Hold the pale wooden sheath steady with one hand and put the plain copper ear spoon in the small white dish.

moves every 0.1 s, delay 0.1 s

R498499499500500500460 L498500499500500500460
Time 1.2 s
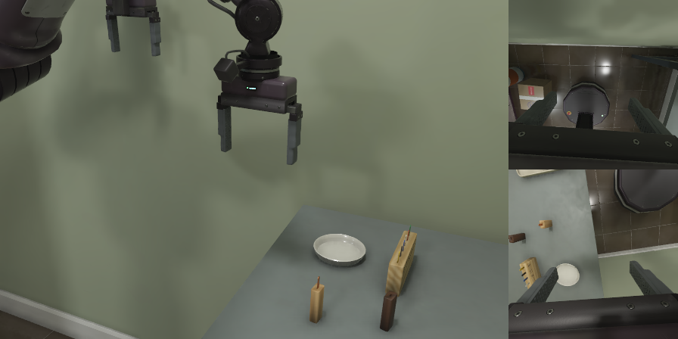C523 R501570428500600500411500546110e467480363 L429545528500600500589500454110e361477488

R501503495501500499460 L500501496501502498460
R506509489504501498460 L505502492503504496460
R510515483507502496500 L510502487504506493500
R514521476508502495500 L515503481505509490460
R515524473509503494460 L518503478507511488460
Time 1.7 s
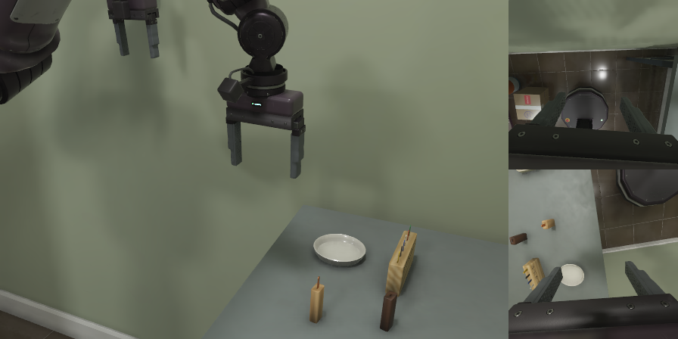C523 R505576423504600507412500548089e465482358 L433546524508600504585496447076e357476491

R515526472510503494460 L520503477508511487469
R516526471511503493460 L520503477507511487500
R517526471511503493464 L520503476507511487500e490501507
R516526471510503493500 L520503476507511487500e492500505
R515526469510503493500 L519502474507511487500
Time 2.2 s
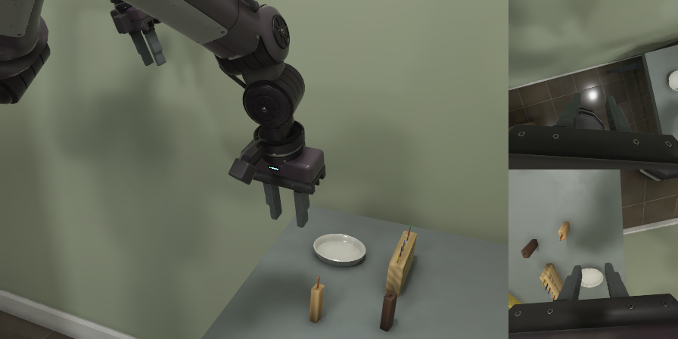C523 R514591407515595526415500552028e455487345 L445548511533593514570486429038e347476498

R513523471510503493500 L517503476507509488500
R511520474509503493500 L514503478506508489500
R508515479507503495500 L511502483505507491500
R505510485505502496500 L507501488503505493500
R502505491503501498500 L503500493502503496500
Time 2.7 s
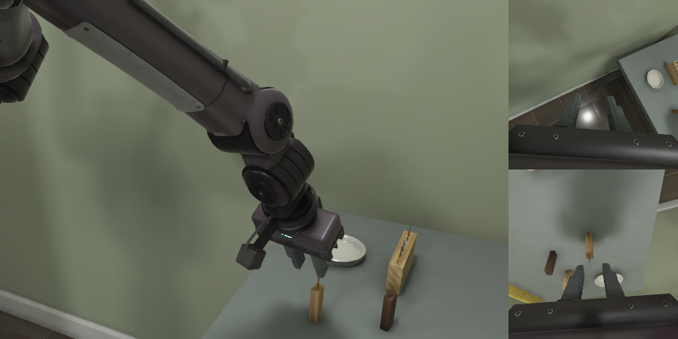C523 R521602394527588540418500557028e450492338 L454550500553583518554483418038e344477501

R500501497
hold
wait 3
R498499499
R497499499 L497499499
hold
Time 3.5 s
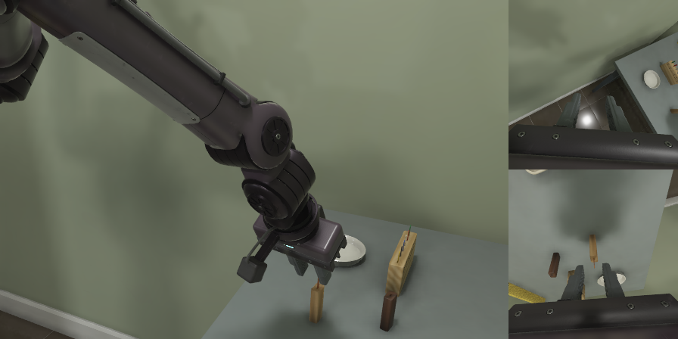C523 R522603392528587541418500557028e449493337 L455550499555582518553483417038e344478502

hold
hold
R501507502500500499500
R502517505500499499500
R504522508 L499499500
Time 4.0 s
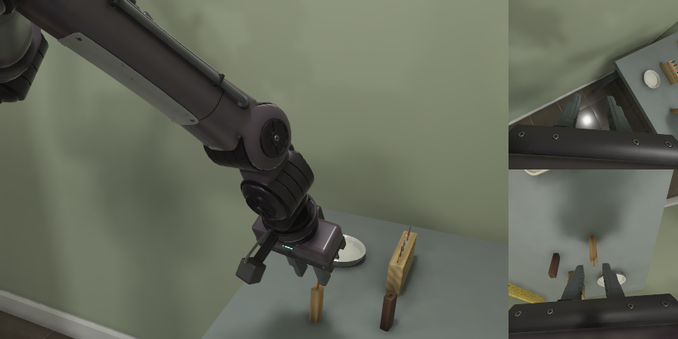C523 R522604393529587541418500557028e450494337 L454550499555582518553483417038e344478502

R505521509
R504515507
R502508504
R500503501
R499500500
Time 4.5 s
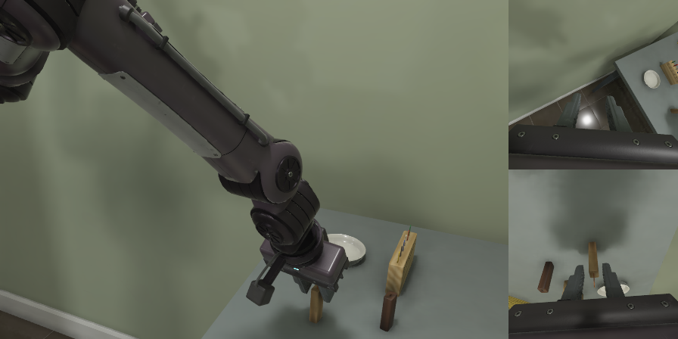C523 R524614397528587541417500556028e458500339 L455550499555582518553483417038e344478502

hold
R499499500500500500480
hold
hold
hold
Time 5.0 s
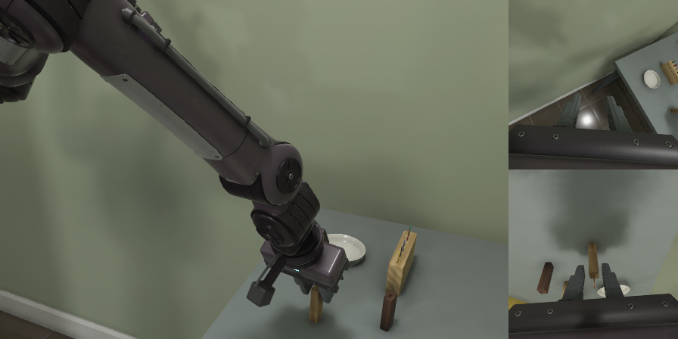C523 R524615397528587541418500557018e458500339 L455550499555582518553483417038e344478502

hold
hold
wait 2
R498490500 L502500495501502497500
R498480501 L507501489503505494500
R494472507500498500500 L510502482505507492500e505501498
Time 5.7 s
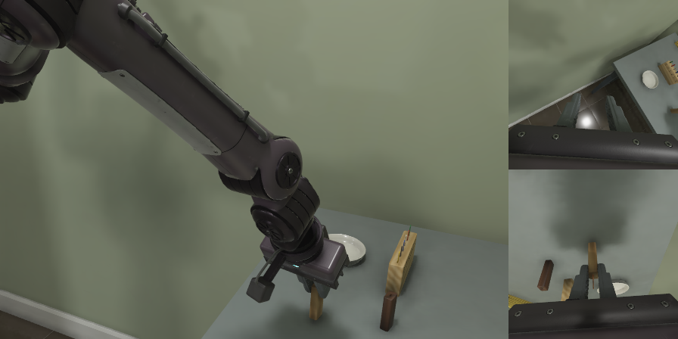C523 R524612397529587541418500557013e457499339 L456550498557580518550483415038e344478502

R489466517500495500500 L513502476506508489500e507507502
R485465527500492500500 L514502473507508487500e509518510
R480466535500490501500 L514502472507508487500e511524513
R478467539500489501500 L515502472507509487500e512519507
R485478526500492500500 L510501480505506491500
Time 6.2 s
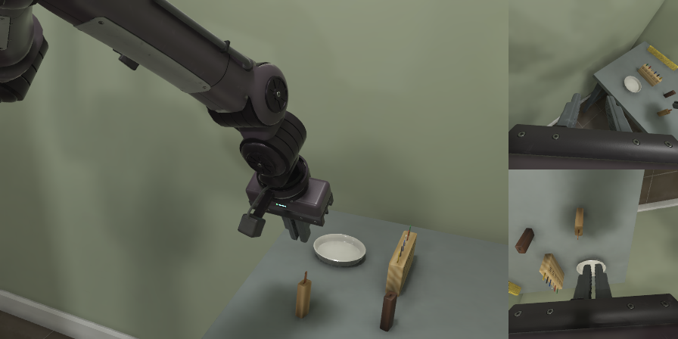C523 R517594410523587544411500545005e451492339 L464552484575564516533485407038e347484505

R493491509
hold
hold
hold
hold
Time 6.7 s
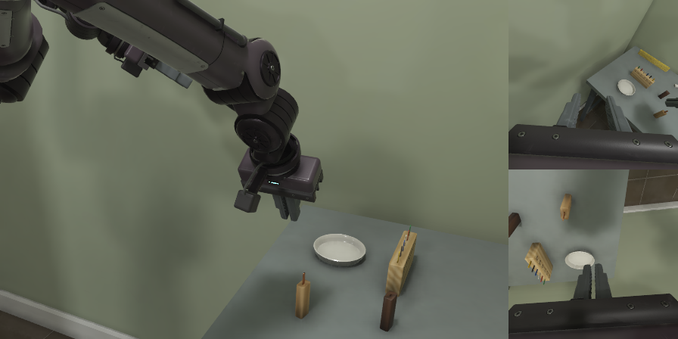C523 R514590415520587545409500541005e451491339 L466552481579559516529486405038e349486506

hold
R499504491500503500523
R500510481500506500500
R501515474500509500500
R501518470500511499500
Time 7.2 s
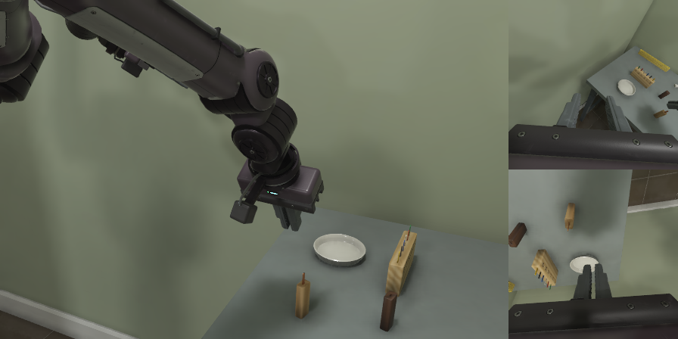C523 R515594410523587544411500546010e449491338 L466552481579559516529486405038e349486506

R501517471500510499500
R501515475500509500500
R501512480500507500500
R500508486500505500500
R499503493
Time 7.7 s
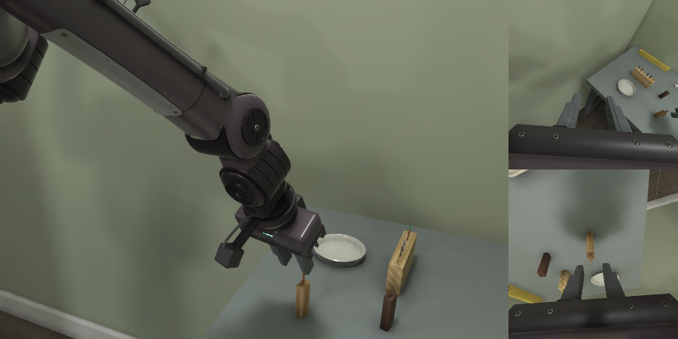C523 R516602396530587540420500561028e447492336 L466552481579559516529486405038e349486506

hold
R499499499
hold
R499500500
R499505501500501499500
R500511502
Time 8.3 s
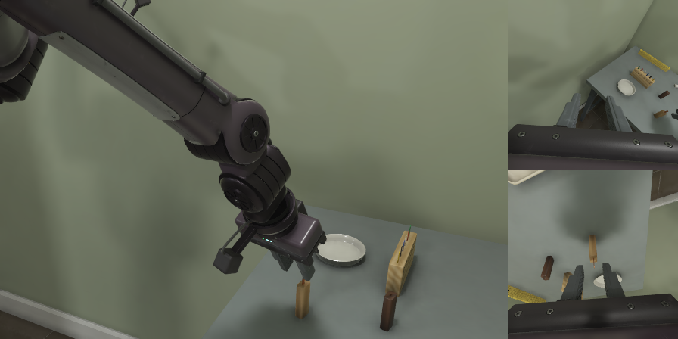C523 R516603395531587539421500562028e447493336 L466552481579559516529486405038e349486506

R502517504500501500500 L499499499
R503521505500501500500
R504520506
R504515506
R503509504
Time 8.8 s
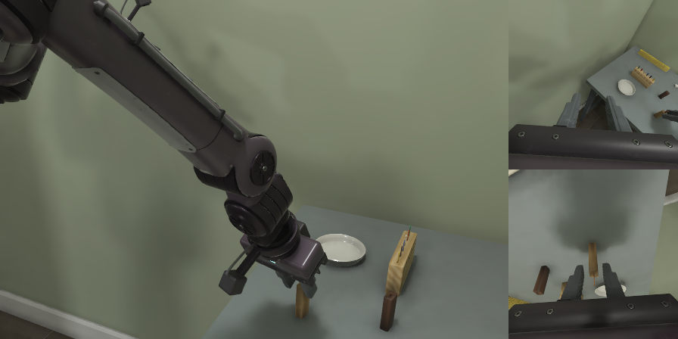C523 R518614398531587539422500563028e454498337 L466552481579559516529486405038e349486506

R500505502
hold
hold
R499499500500500500479
hold
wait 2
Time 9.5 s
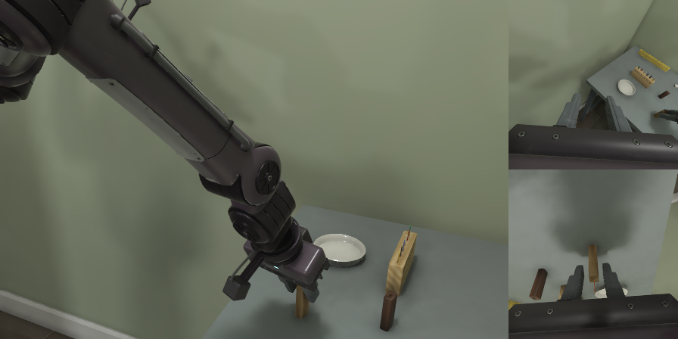C523 R519616399532587539422500563028e457500338 L466552481579559516529486405038e349486506

hold
hold
hold
hold
R499491500 L502500493502502497500
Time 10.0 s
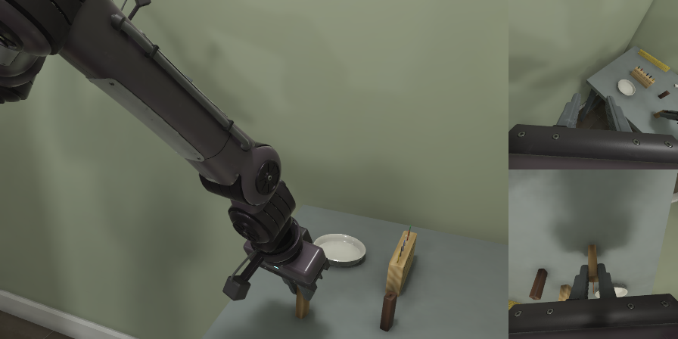C523 R519616399532587539422500563013e457500338 L466552481579559516529486405038e349486506

R498481501 L505501486504504494500
R495472506500498500500 L508502479505506491500
R492467515501495500500 L511502475506507488500e514506495
R487465525500491500500 L512502471507508487500
R483466533500488500500 L511503470507508487500
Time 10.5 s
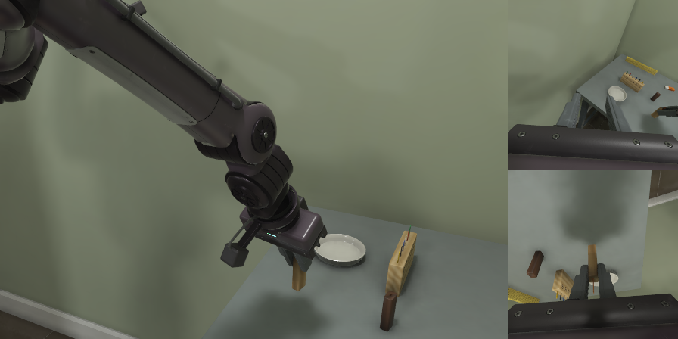C523 R517603404530586541419500559013e452496337 L471553471589545512518491402038e353488505

R482467537500488501500 L510503472506507488500
R482467537500488501500 L509501476506506490500e517503488
R480466536500487500500 L506500482504505493500e514500488
R480466536500487500500 L502500487503503495500
R479466536500487500500 L500499493
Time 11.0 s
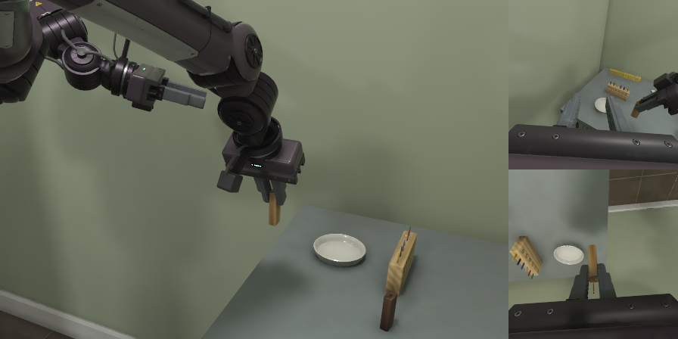C523 R507585424519587546408500538013e450491338 L477555458596528505506499400038e361491500

R479465536501487500500 L499499497500501499500
R479465534501488500500
R478465534500488500500
R478465533500487500500
R478466532501487500500
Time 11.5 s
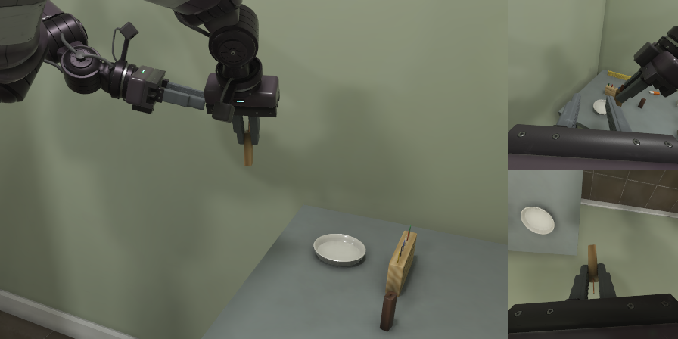C523 R496566443508587549401500515013e455491342 L477555457596526504505500400038e362491499

R480469529501489500500
R482473525500491500500
R485479519500493500500
R489486512501495500500
R494492505
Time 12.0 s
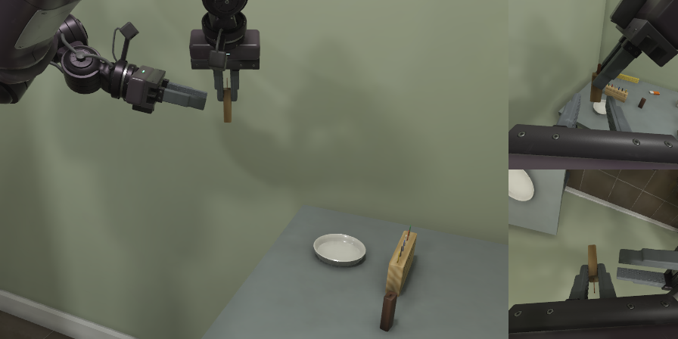C523 R487552457499587550400500497013e464491349 L477555457596526504505500400038e362491499

R498497501500499500500
hold
hold
L506501500
L514503501
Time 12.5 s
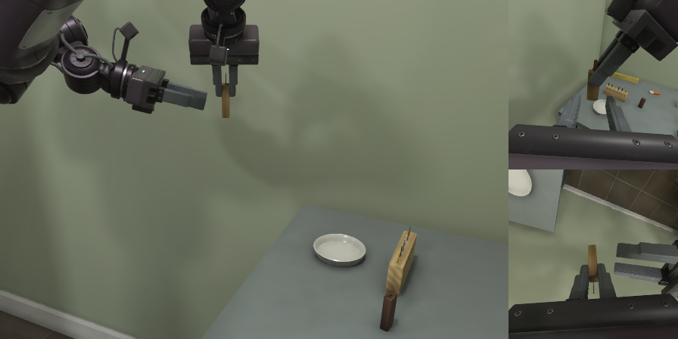C523 R486551458498587550400500496013e465491350 L477555457596526504505500400038e362491499

L519504500e513515497
L519504500e512520500
L514503501e509516500
L507501500
L502500500
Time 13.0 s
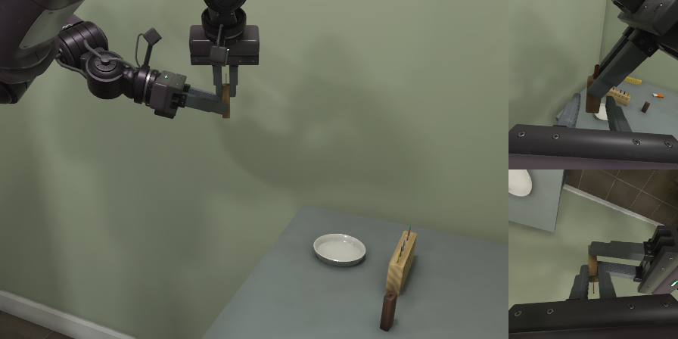C523 R486551458498587550400500496013e465491350 L487557458596526504505500400038e367498498

L499499499
R498499499 L498499499
L498499500500500500475
L499499500
hold
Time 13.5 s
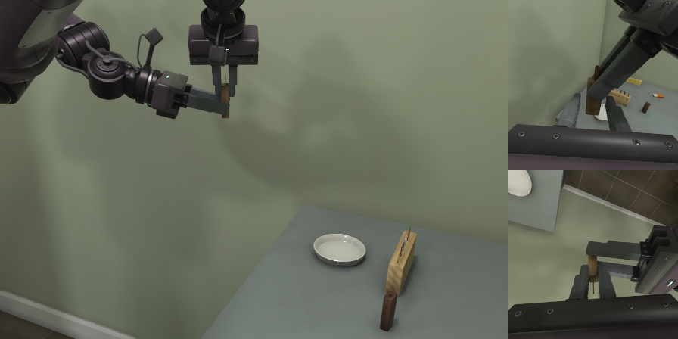C523 R486551458498587550400500496013e465491350 L487557458596526504505500400038e368499498

hold
hold
hold
hold
hold
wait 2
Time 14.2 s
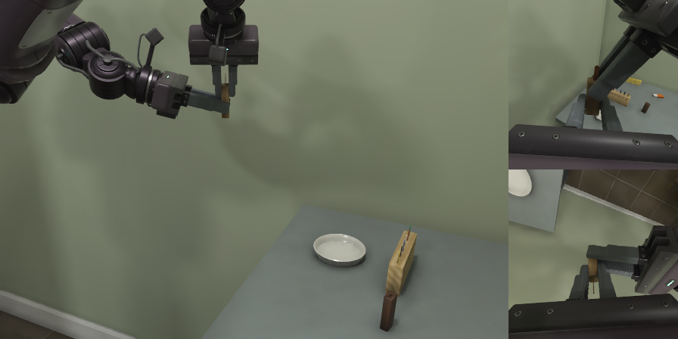C523 R486551458498587550400500496013e465491350 L488557458596526504505500400022e368499498

hold
hold
R498499500500500500511
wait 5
R499495499
R499488498
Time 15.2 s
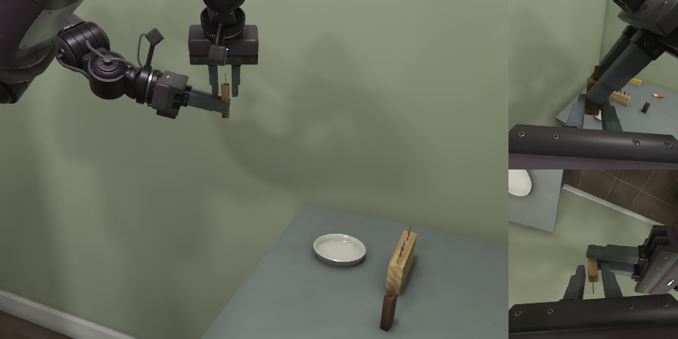C523 R486551458498587550400500496024e465491350 L488557458596526504505500400022e368499498

R498484498
R498485499
R499490499
hold
hold
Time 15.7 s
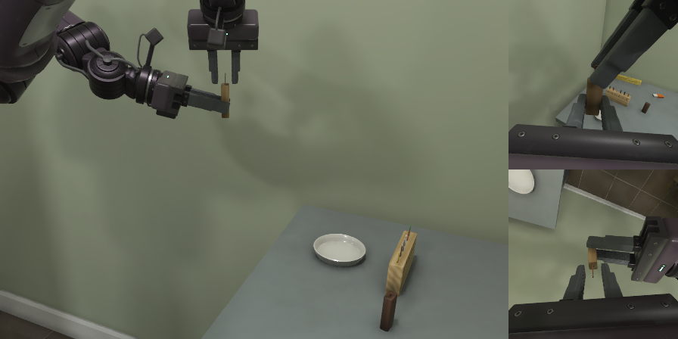C523 R486545457498587550400500496024e464490349 L488557458596526504505500400022e368499498

hold
R498499499500500500476
hold
hold
hold
hold
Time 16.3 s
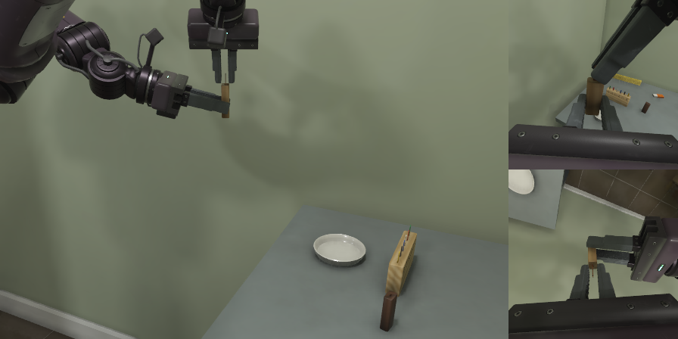C523 R486545457498587550400500496005e463490349 L488557458596526504505500400022e368499498

hold
R498498500
R498494500
R498489500
R498483499
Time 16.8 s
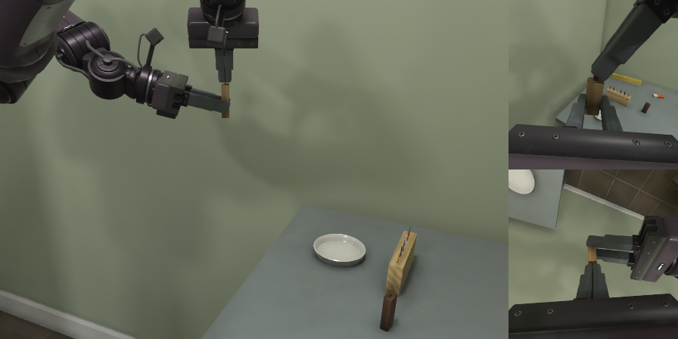C523 R486544457498587550400500496000e463489350 L488557458596526505505500400022e368499498

R498478499
R499475499
R499473500
R499476500
R498481500
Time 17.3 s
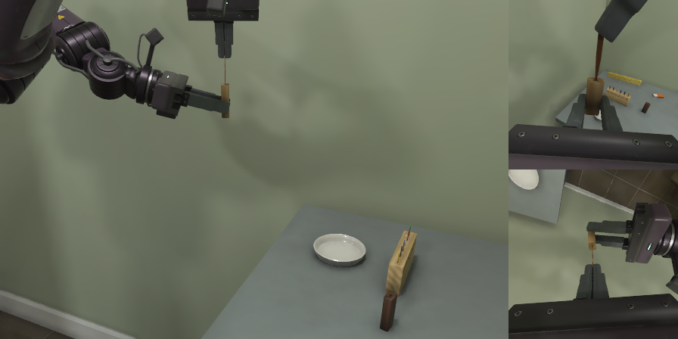C523 R486532457498587550400500496000e461485351 L488557458596526504505500400022e368499498

R498490499
R499496499
hold
hold
R507505495499496496500
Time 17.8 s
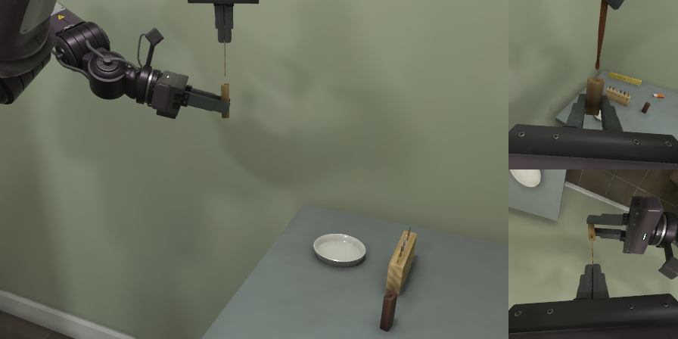C523 R486527457498587550400500496000e460483351 L488557458596526504505500400022e368499498

R517512489497493493500
R523517486495490491500
R525520486494488489500
R524522488494487488500
R522522488494487488500
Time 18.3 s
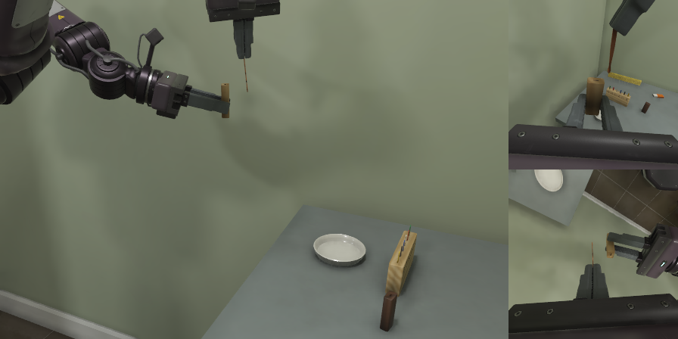C523 R496534452502590544403512481000e459481353 L488557457596526504505500400022e368499498

R521522488494488488500
R520522489494488488500
R518523490494487488500e501493509
R517523491494487488500
R515522492494487488500
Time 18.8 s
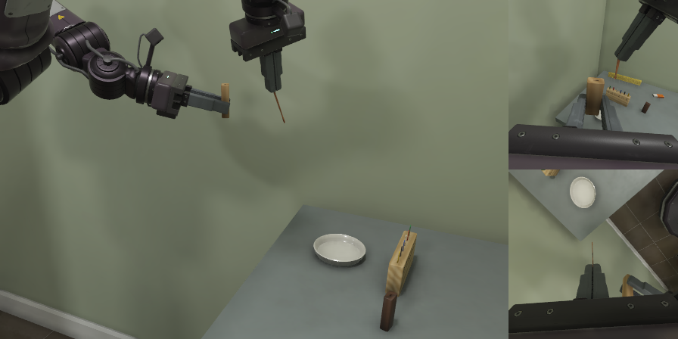C523 R509548446513593535415529455000e459477356 L488557458596526504505500400022e368499498

R514522493494487488500
R514523493494488488500
R513523493494488488500
R512523494494487489500
R511523495495487489500
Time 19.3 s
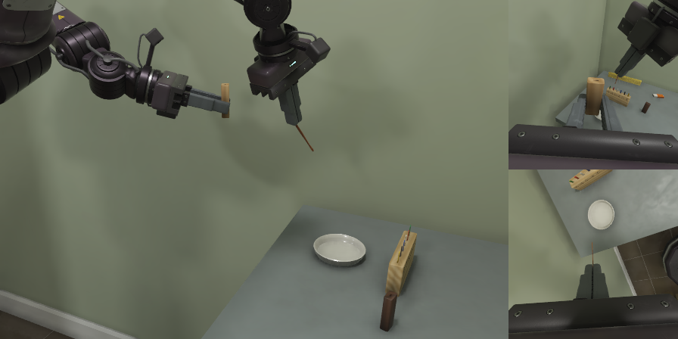C523 R518561443526592529437539433000e461476360 L488557458596526504505500400022e368499498

R511523495495487488500
R510523495494488488500
R509523496494488488500e509501511
R508522497494487488500
R508522497494487488500
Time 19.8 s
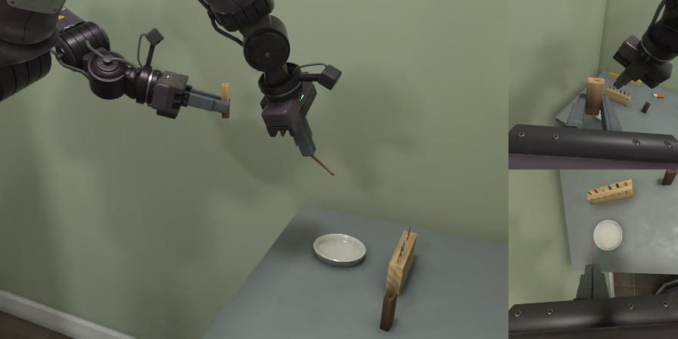C523 R524575441538588527465541416000e465477364 L488557457596526504505500400022e368499498

R507523497494487488500
R506523497494487488500
R506523497495487488500
R506523498495487488500
R506523499494488488500
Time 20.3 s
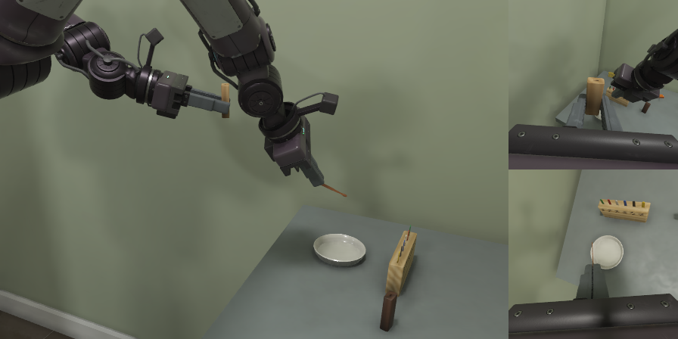C523 R529588439550581529497535406000e470480367 L488557458596526504505500400022e368499498

R505523499494488489500
R504523499494487489500
R504523499494487488500
R504523500494487488500e515520508
R504523500495487488500
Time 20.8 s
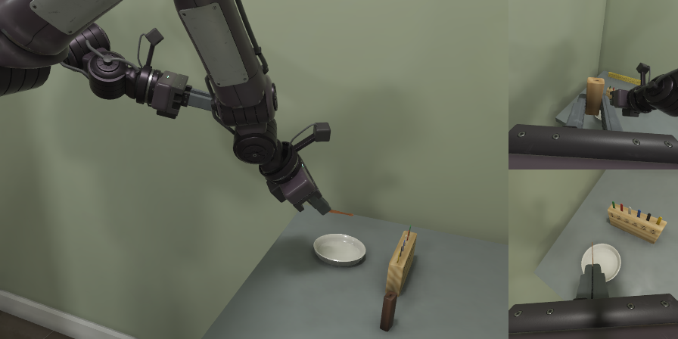C523 R532602439560573533526521406000e478489371 L488557458596526504505500400022e368499498

R503523501495487488500
R503521500495488489500
R503518499495489491500
R501513499496492493500
R500508500498495495500
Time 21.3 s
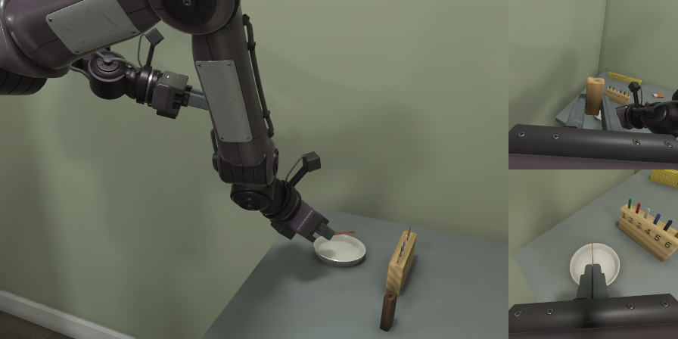C523 R535614439565564541550504413000e484501373 L488557458596526504505500400022e368499498

hold
R499500500500499499500
R498499500
hold
R499499500
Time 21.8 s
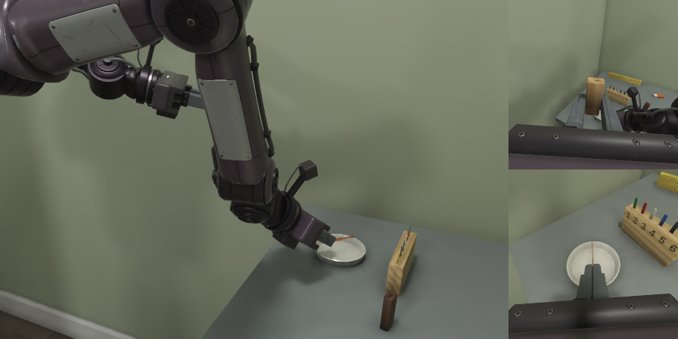C523 R536617439566562542554500416000e485505372 L488557458596526504505500400022e368499498

R499503500
R499507500
R499509500500500501500
R499509500
R498507500
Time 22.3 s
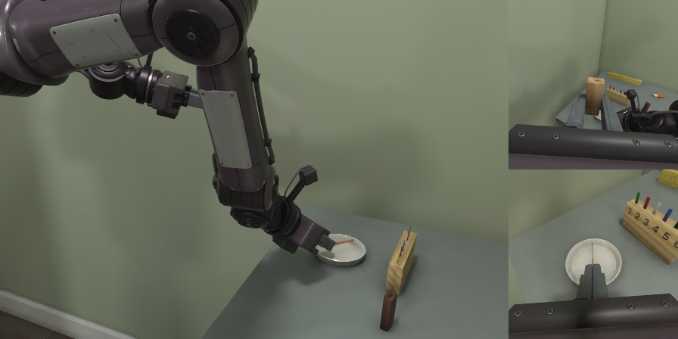C523 R536620440566562542554500416000e486508371 L488557458596526504505500400022e368499498

R498504499500500500513
hold
hold
hold
hold
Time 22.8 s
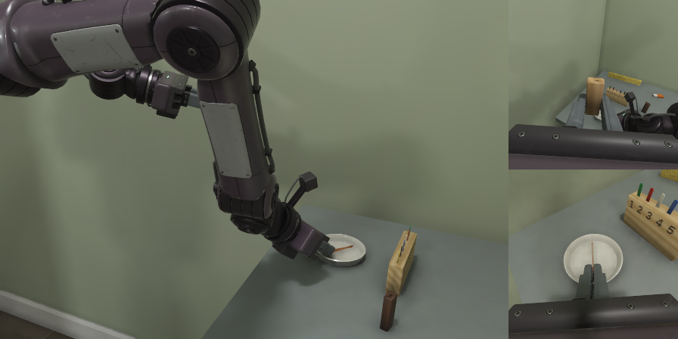C523 R535622440566562542554500416009e486511371 L488557458596526504505500400022e368499498

hold
hold
hold
R498488500
R496475500499498500500
R492464501498494500500
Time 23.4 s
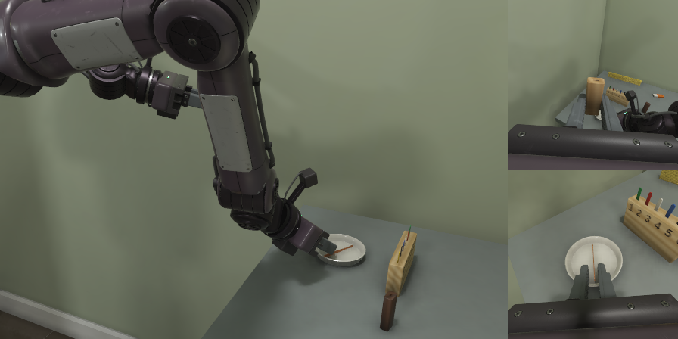C523 R535619440566562543554500416013e486509371 L488557457596526504505500400022e368499498

R486457502497491501513
R482454503496489502500
R480453502495487503500e472446515
R479453502495485503500e466453504
R478453503495485503500e462465485
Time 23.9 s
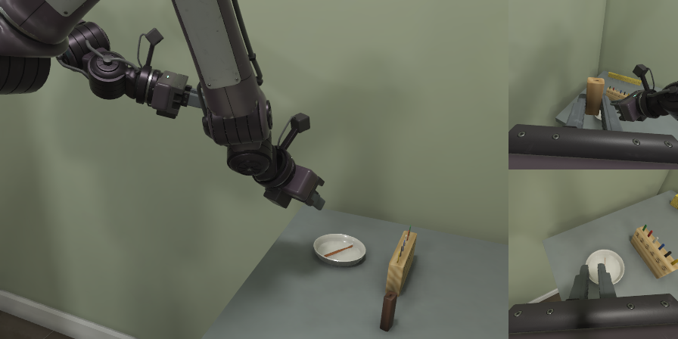C523 R527596441554568550570497429018e475481379 L488557458596526504505500400022e368499498

R478454502495485503500e461476471
R478453502495485503500e461484466
R478453502495485503500e462492465
R478453502495485502500e465499466
R478453503495485503500e471506466
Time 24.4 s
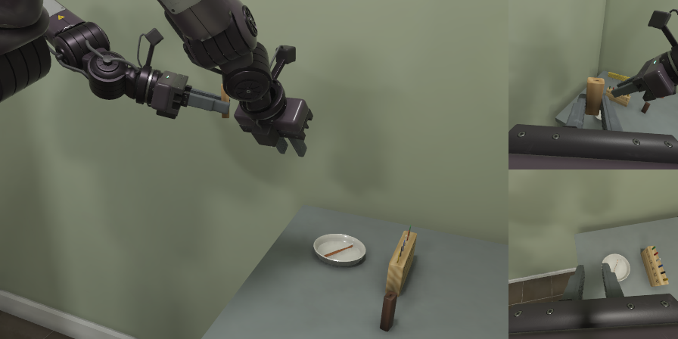C523 R516570442535575556587495451026e453467364 L488557457596526504505500400022e368499498

R478453503495485503500e480513467
R477455504495484503500e488515473
R474458507495484503500e496515482
R469466511495483503500e505513489
R466475515495483503500e514512495
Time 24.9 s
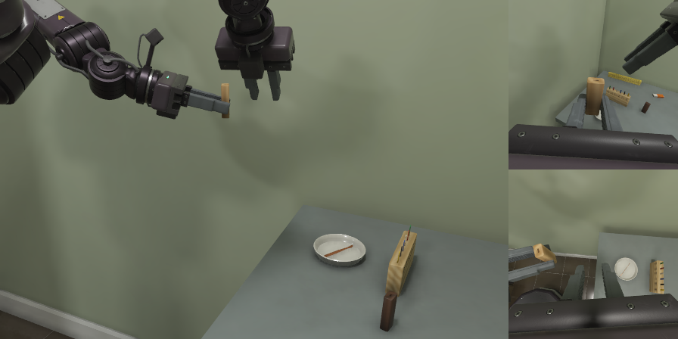C523 R503547444515582556598496478026e441473348 L488557457596526504505500400022e368499498

R467486517495485503500e521512500
R469494517495487503500e526513502
R475498514497490502500e524512504
R483500509498493501500e520510504
R490500504e512506503
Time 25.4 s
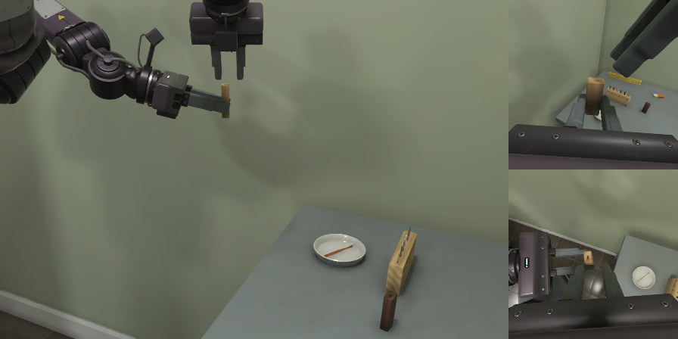C523 R488542452499586551600500502026e450479347 L488557458596526504505500400022e368499498

hold
R498499500500499500500
R498499500
hold
R498500500
R498506503
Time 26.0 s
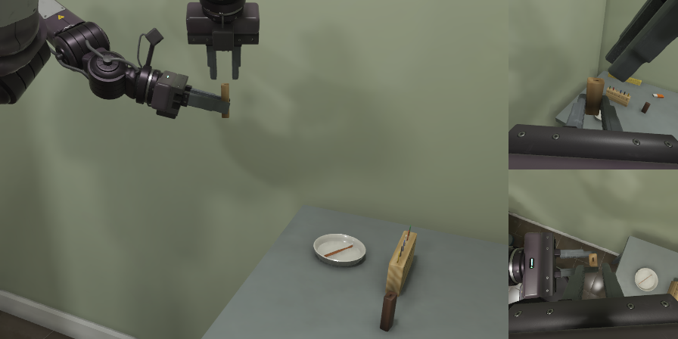C523 R486542453497587550600500505026e452481348 L488557458596526504505500400022e368499498

R498512507501501500500
R499516509
R499516509
R498512507
R498506504500500499500
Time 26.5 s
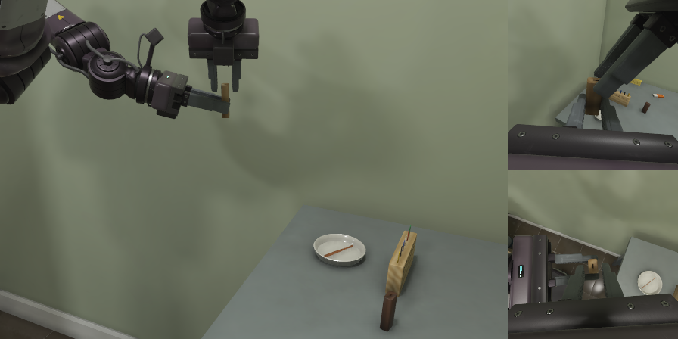C523 R486549457498586550600501504026e457482350 L488557458596526504505500400022e368499498

R498502501
hold
hold
R499499500500500500481
hold
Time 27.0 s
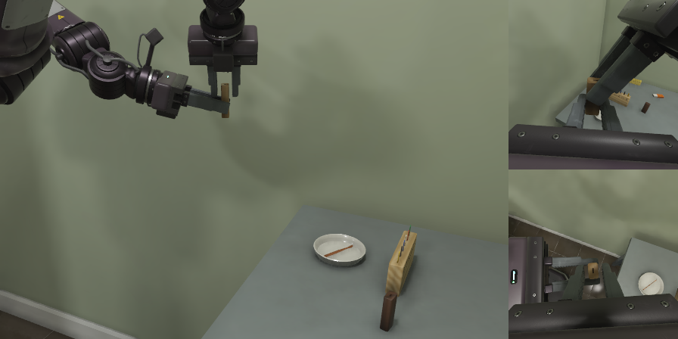C523 R486551458498586550600500504026e458482351 L488557458596526504505500400022e368499498

hold
hold
hold
hold
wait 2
L498499500500500499516
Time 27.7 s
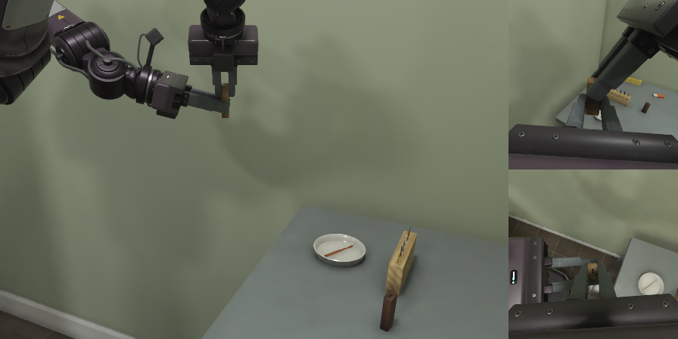C523 R486551458498586550600500504013e459482351 L488557458596526504505500400022e368499498

hold
hold
hold
hold
hold
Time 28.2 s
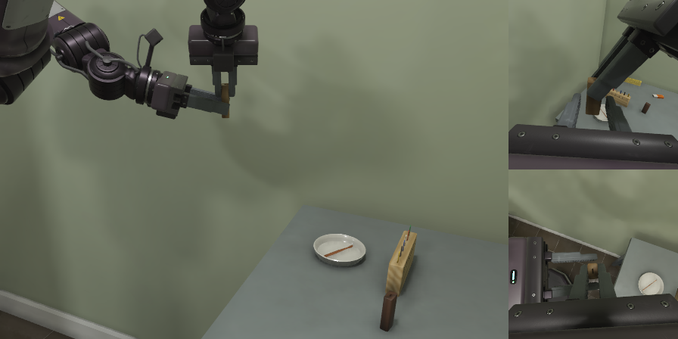C523 R486551458498586550600500504013e459482351 L487557458597525504505500400038e368499498

L492498499
L481495498e492493505
R501502496500501500500 L471491498e485488508
R508508490500503500500 L464489498e481489511
R515515482500506499500 L465490498e480490511
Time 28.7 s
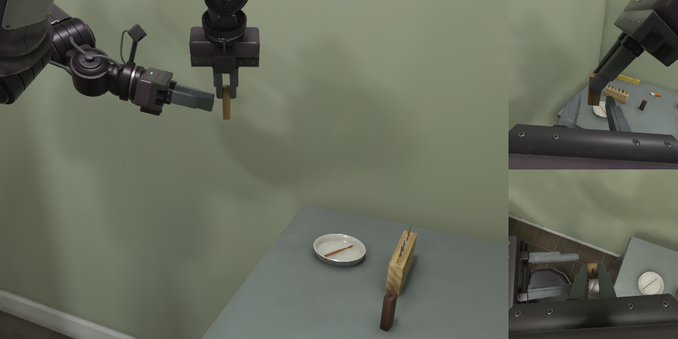C523 R487552457498586550600500503013e459482351 L478555457597525504505500400038e364496501

R520522474500508499500 L472492498e484492508
R522527469500509500500 L482495499500499500540e490496505
R522530467500510500500 L492497499500500500540
R521530466499511500500 L498499499500500500540
R520530465499511500500 L499500500501500500540
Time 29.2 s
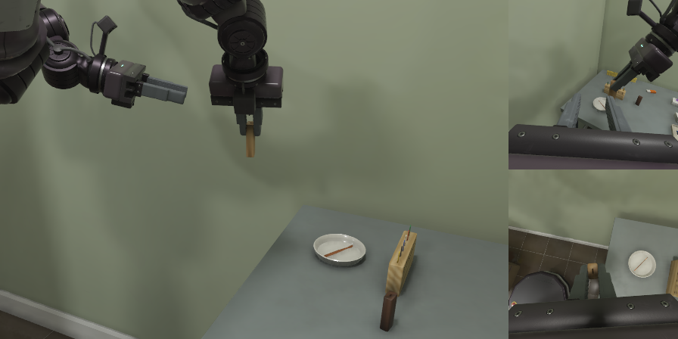C523 R499567442506586550599501486013e454485345 L468552456597525505505500400039e356492505

R519529465500511500500 L498499500500500500533
R519529465500510500500 L498499500500500500500
R519529464500510500500
R519529464500511499500
R518530464500511499500
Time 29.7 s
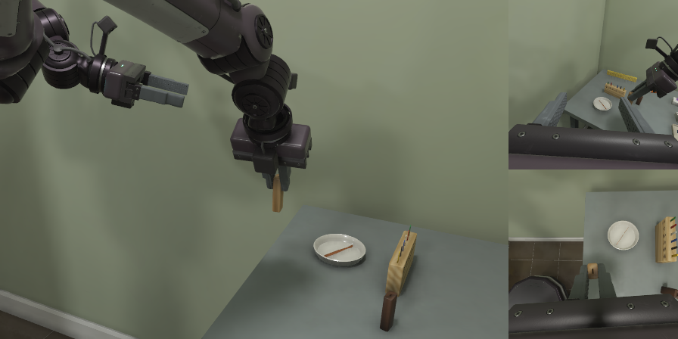C523 R511583423516587547594501467013e451486342 L468552457597526505505500400080e356492505

R518529463500511499500
R517529463500511500500
R517528464500510500500
R515528467500509499500
R511527474499508499500
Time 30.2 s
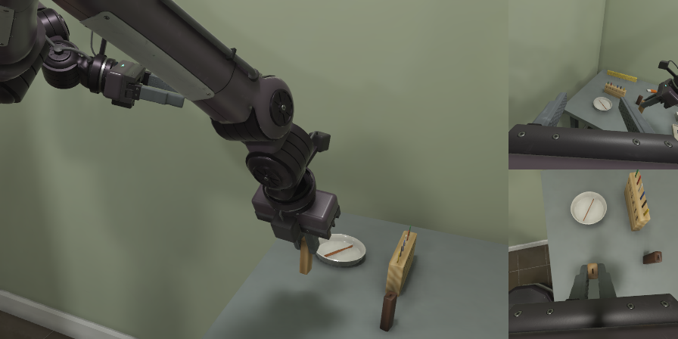C523 R521600403525586543586501449013e453490341 L468552457597526505505500400080e356492505

R507524484499505499500
R503518493500502500500
R499510498
R498503499
hold
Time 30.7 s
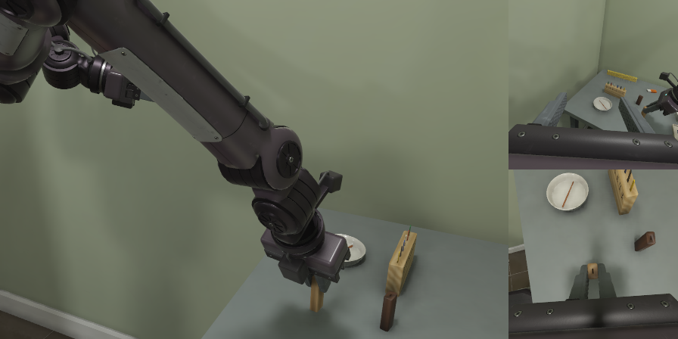C523 R524611397528587541583500443013e458495341 L468552457597526505505500400080e356492505

R499499500
hold
R499502500
R499506500
R499509500500500499500
R499509500
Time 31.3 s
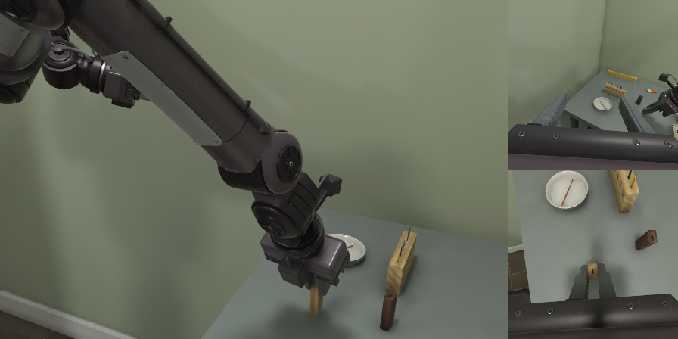C523 R524612397528587541583501444013e459496342 L468552457597526505505500400080e356492505

R499508499
R499505500
R499502500500500500515
hold
hold
hold
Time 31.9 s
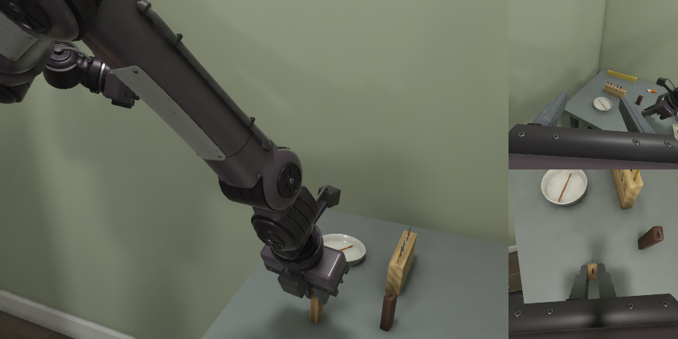C523 R525616397529586541582500443013e461498342 L468552457597526505505500400080e356492505

hold
hold
hold
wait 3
R496491496
R493481492e486491494
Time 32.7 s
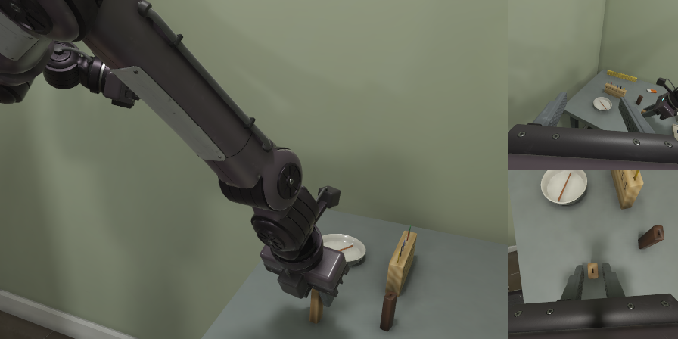C523 R524616397528587541582500443028e461498343 L468552457597526505505500400080e356492505

R491472490
R491466489500500500532
R491464488
R492465490
R494470493
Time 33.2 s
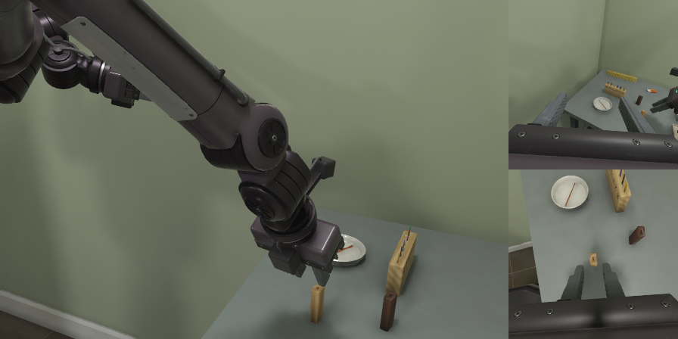C523 R521601391529587541582500443033e449488340 L468552457597526505505500400080e356492505

R496477495
R497487497
R498496499
hold
hold
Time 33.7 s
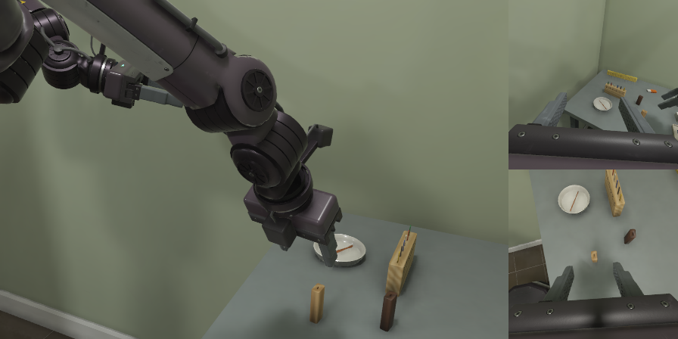C523 R519592389528587541582500443060e442483340 L468552457597526505505500400080e356492505

hold
hold
hold
hold
hold
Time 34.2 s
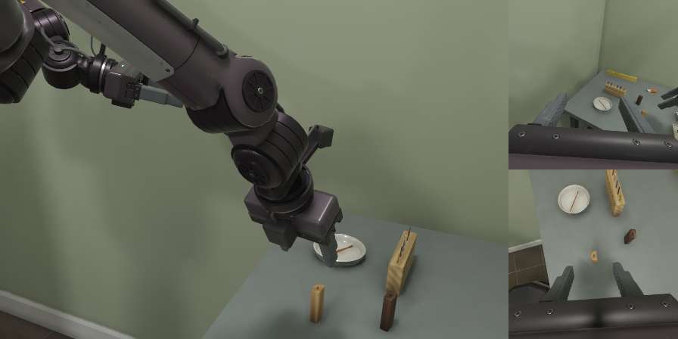C523 R519592389528587541582500443060e442483340 L468552457597526505505500400080e356492505

hold
hold
hold
hold
hold
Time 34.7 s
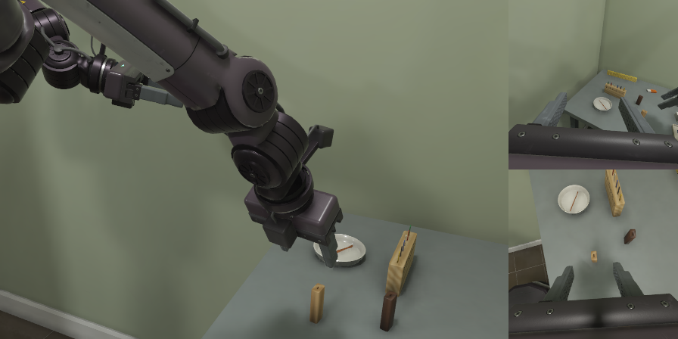C523 R519592389528587541582500443060e442483340 L468552457597526505505500400080e356492505

done
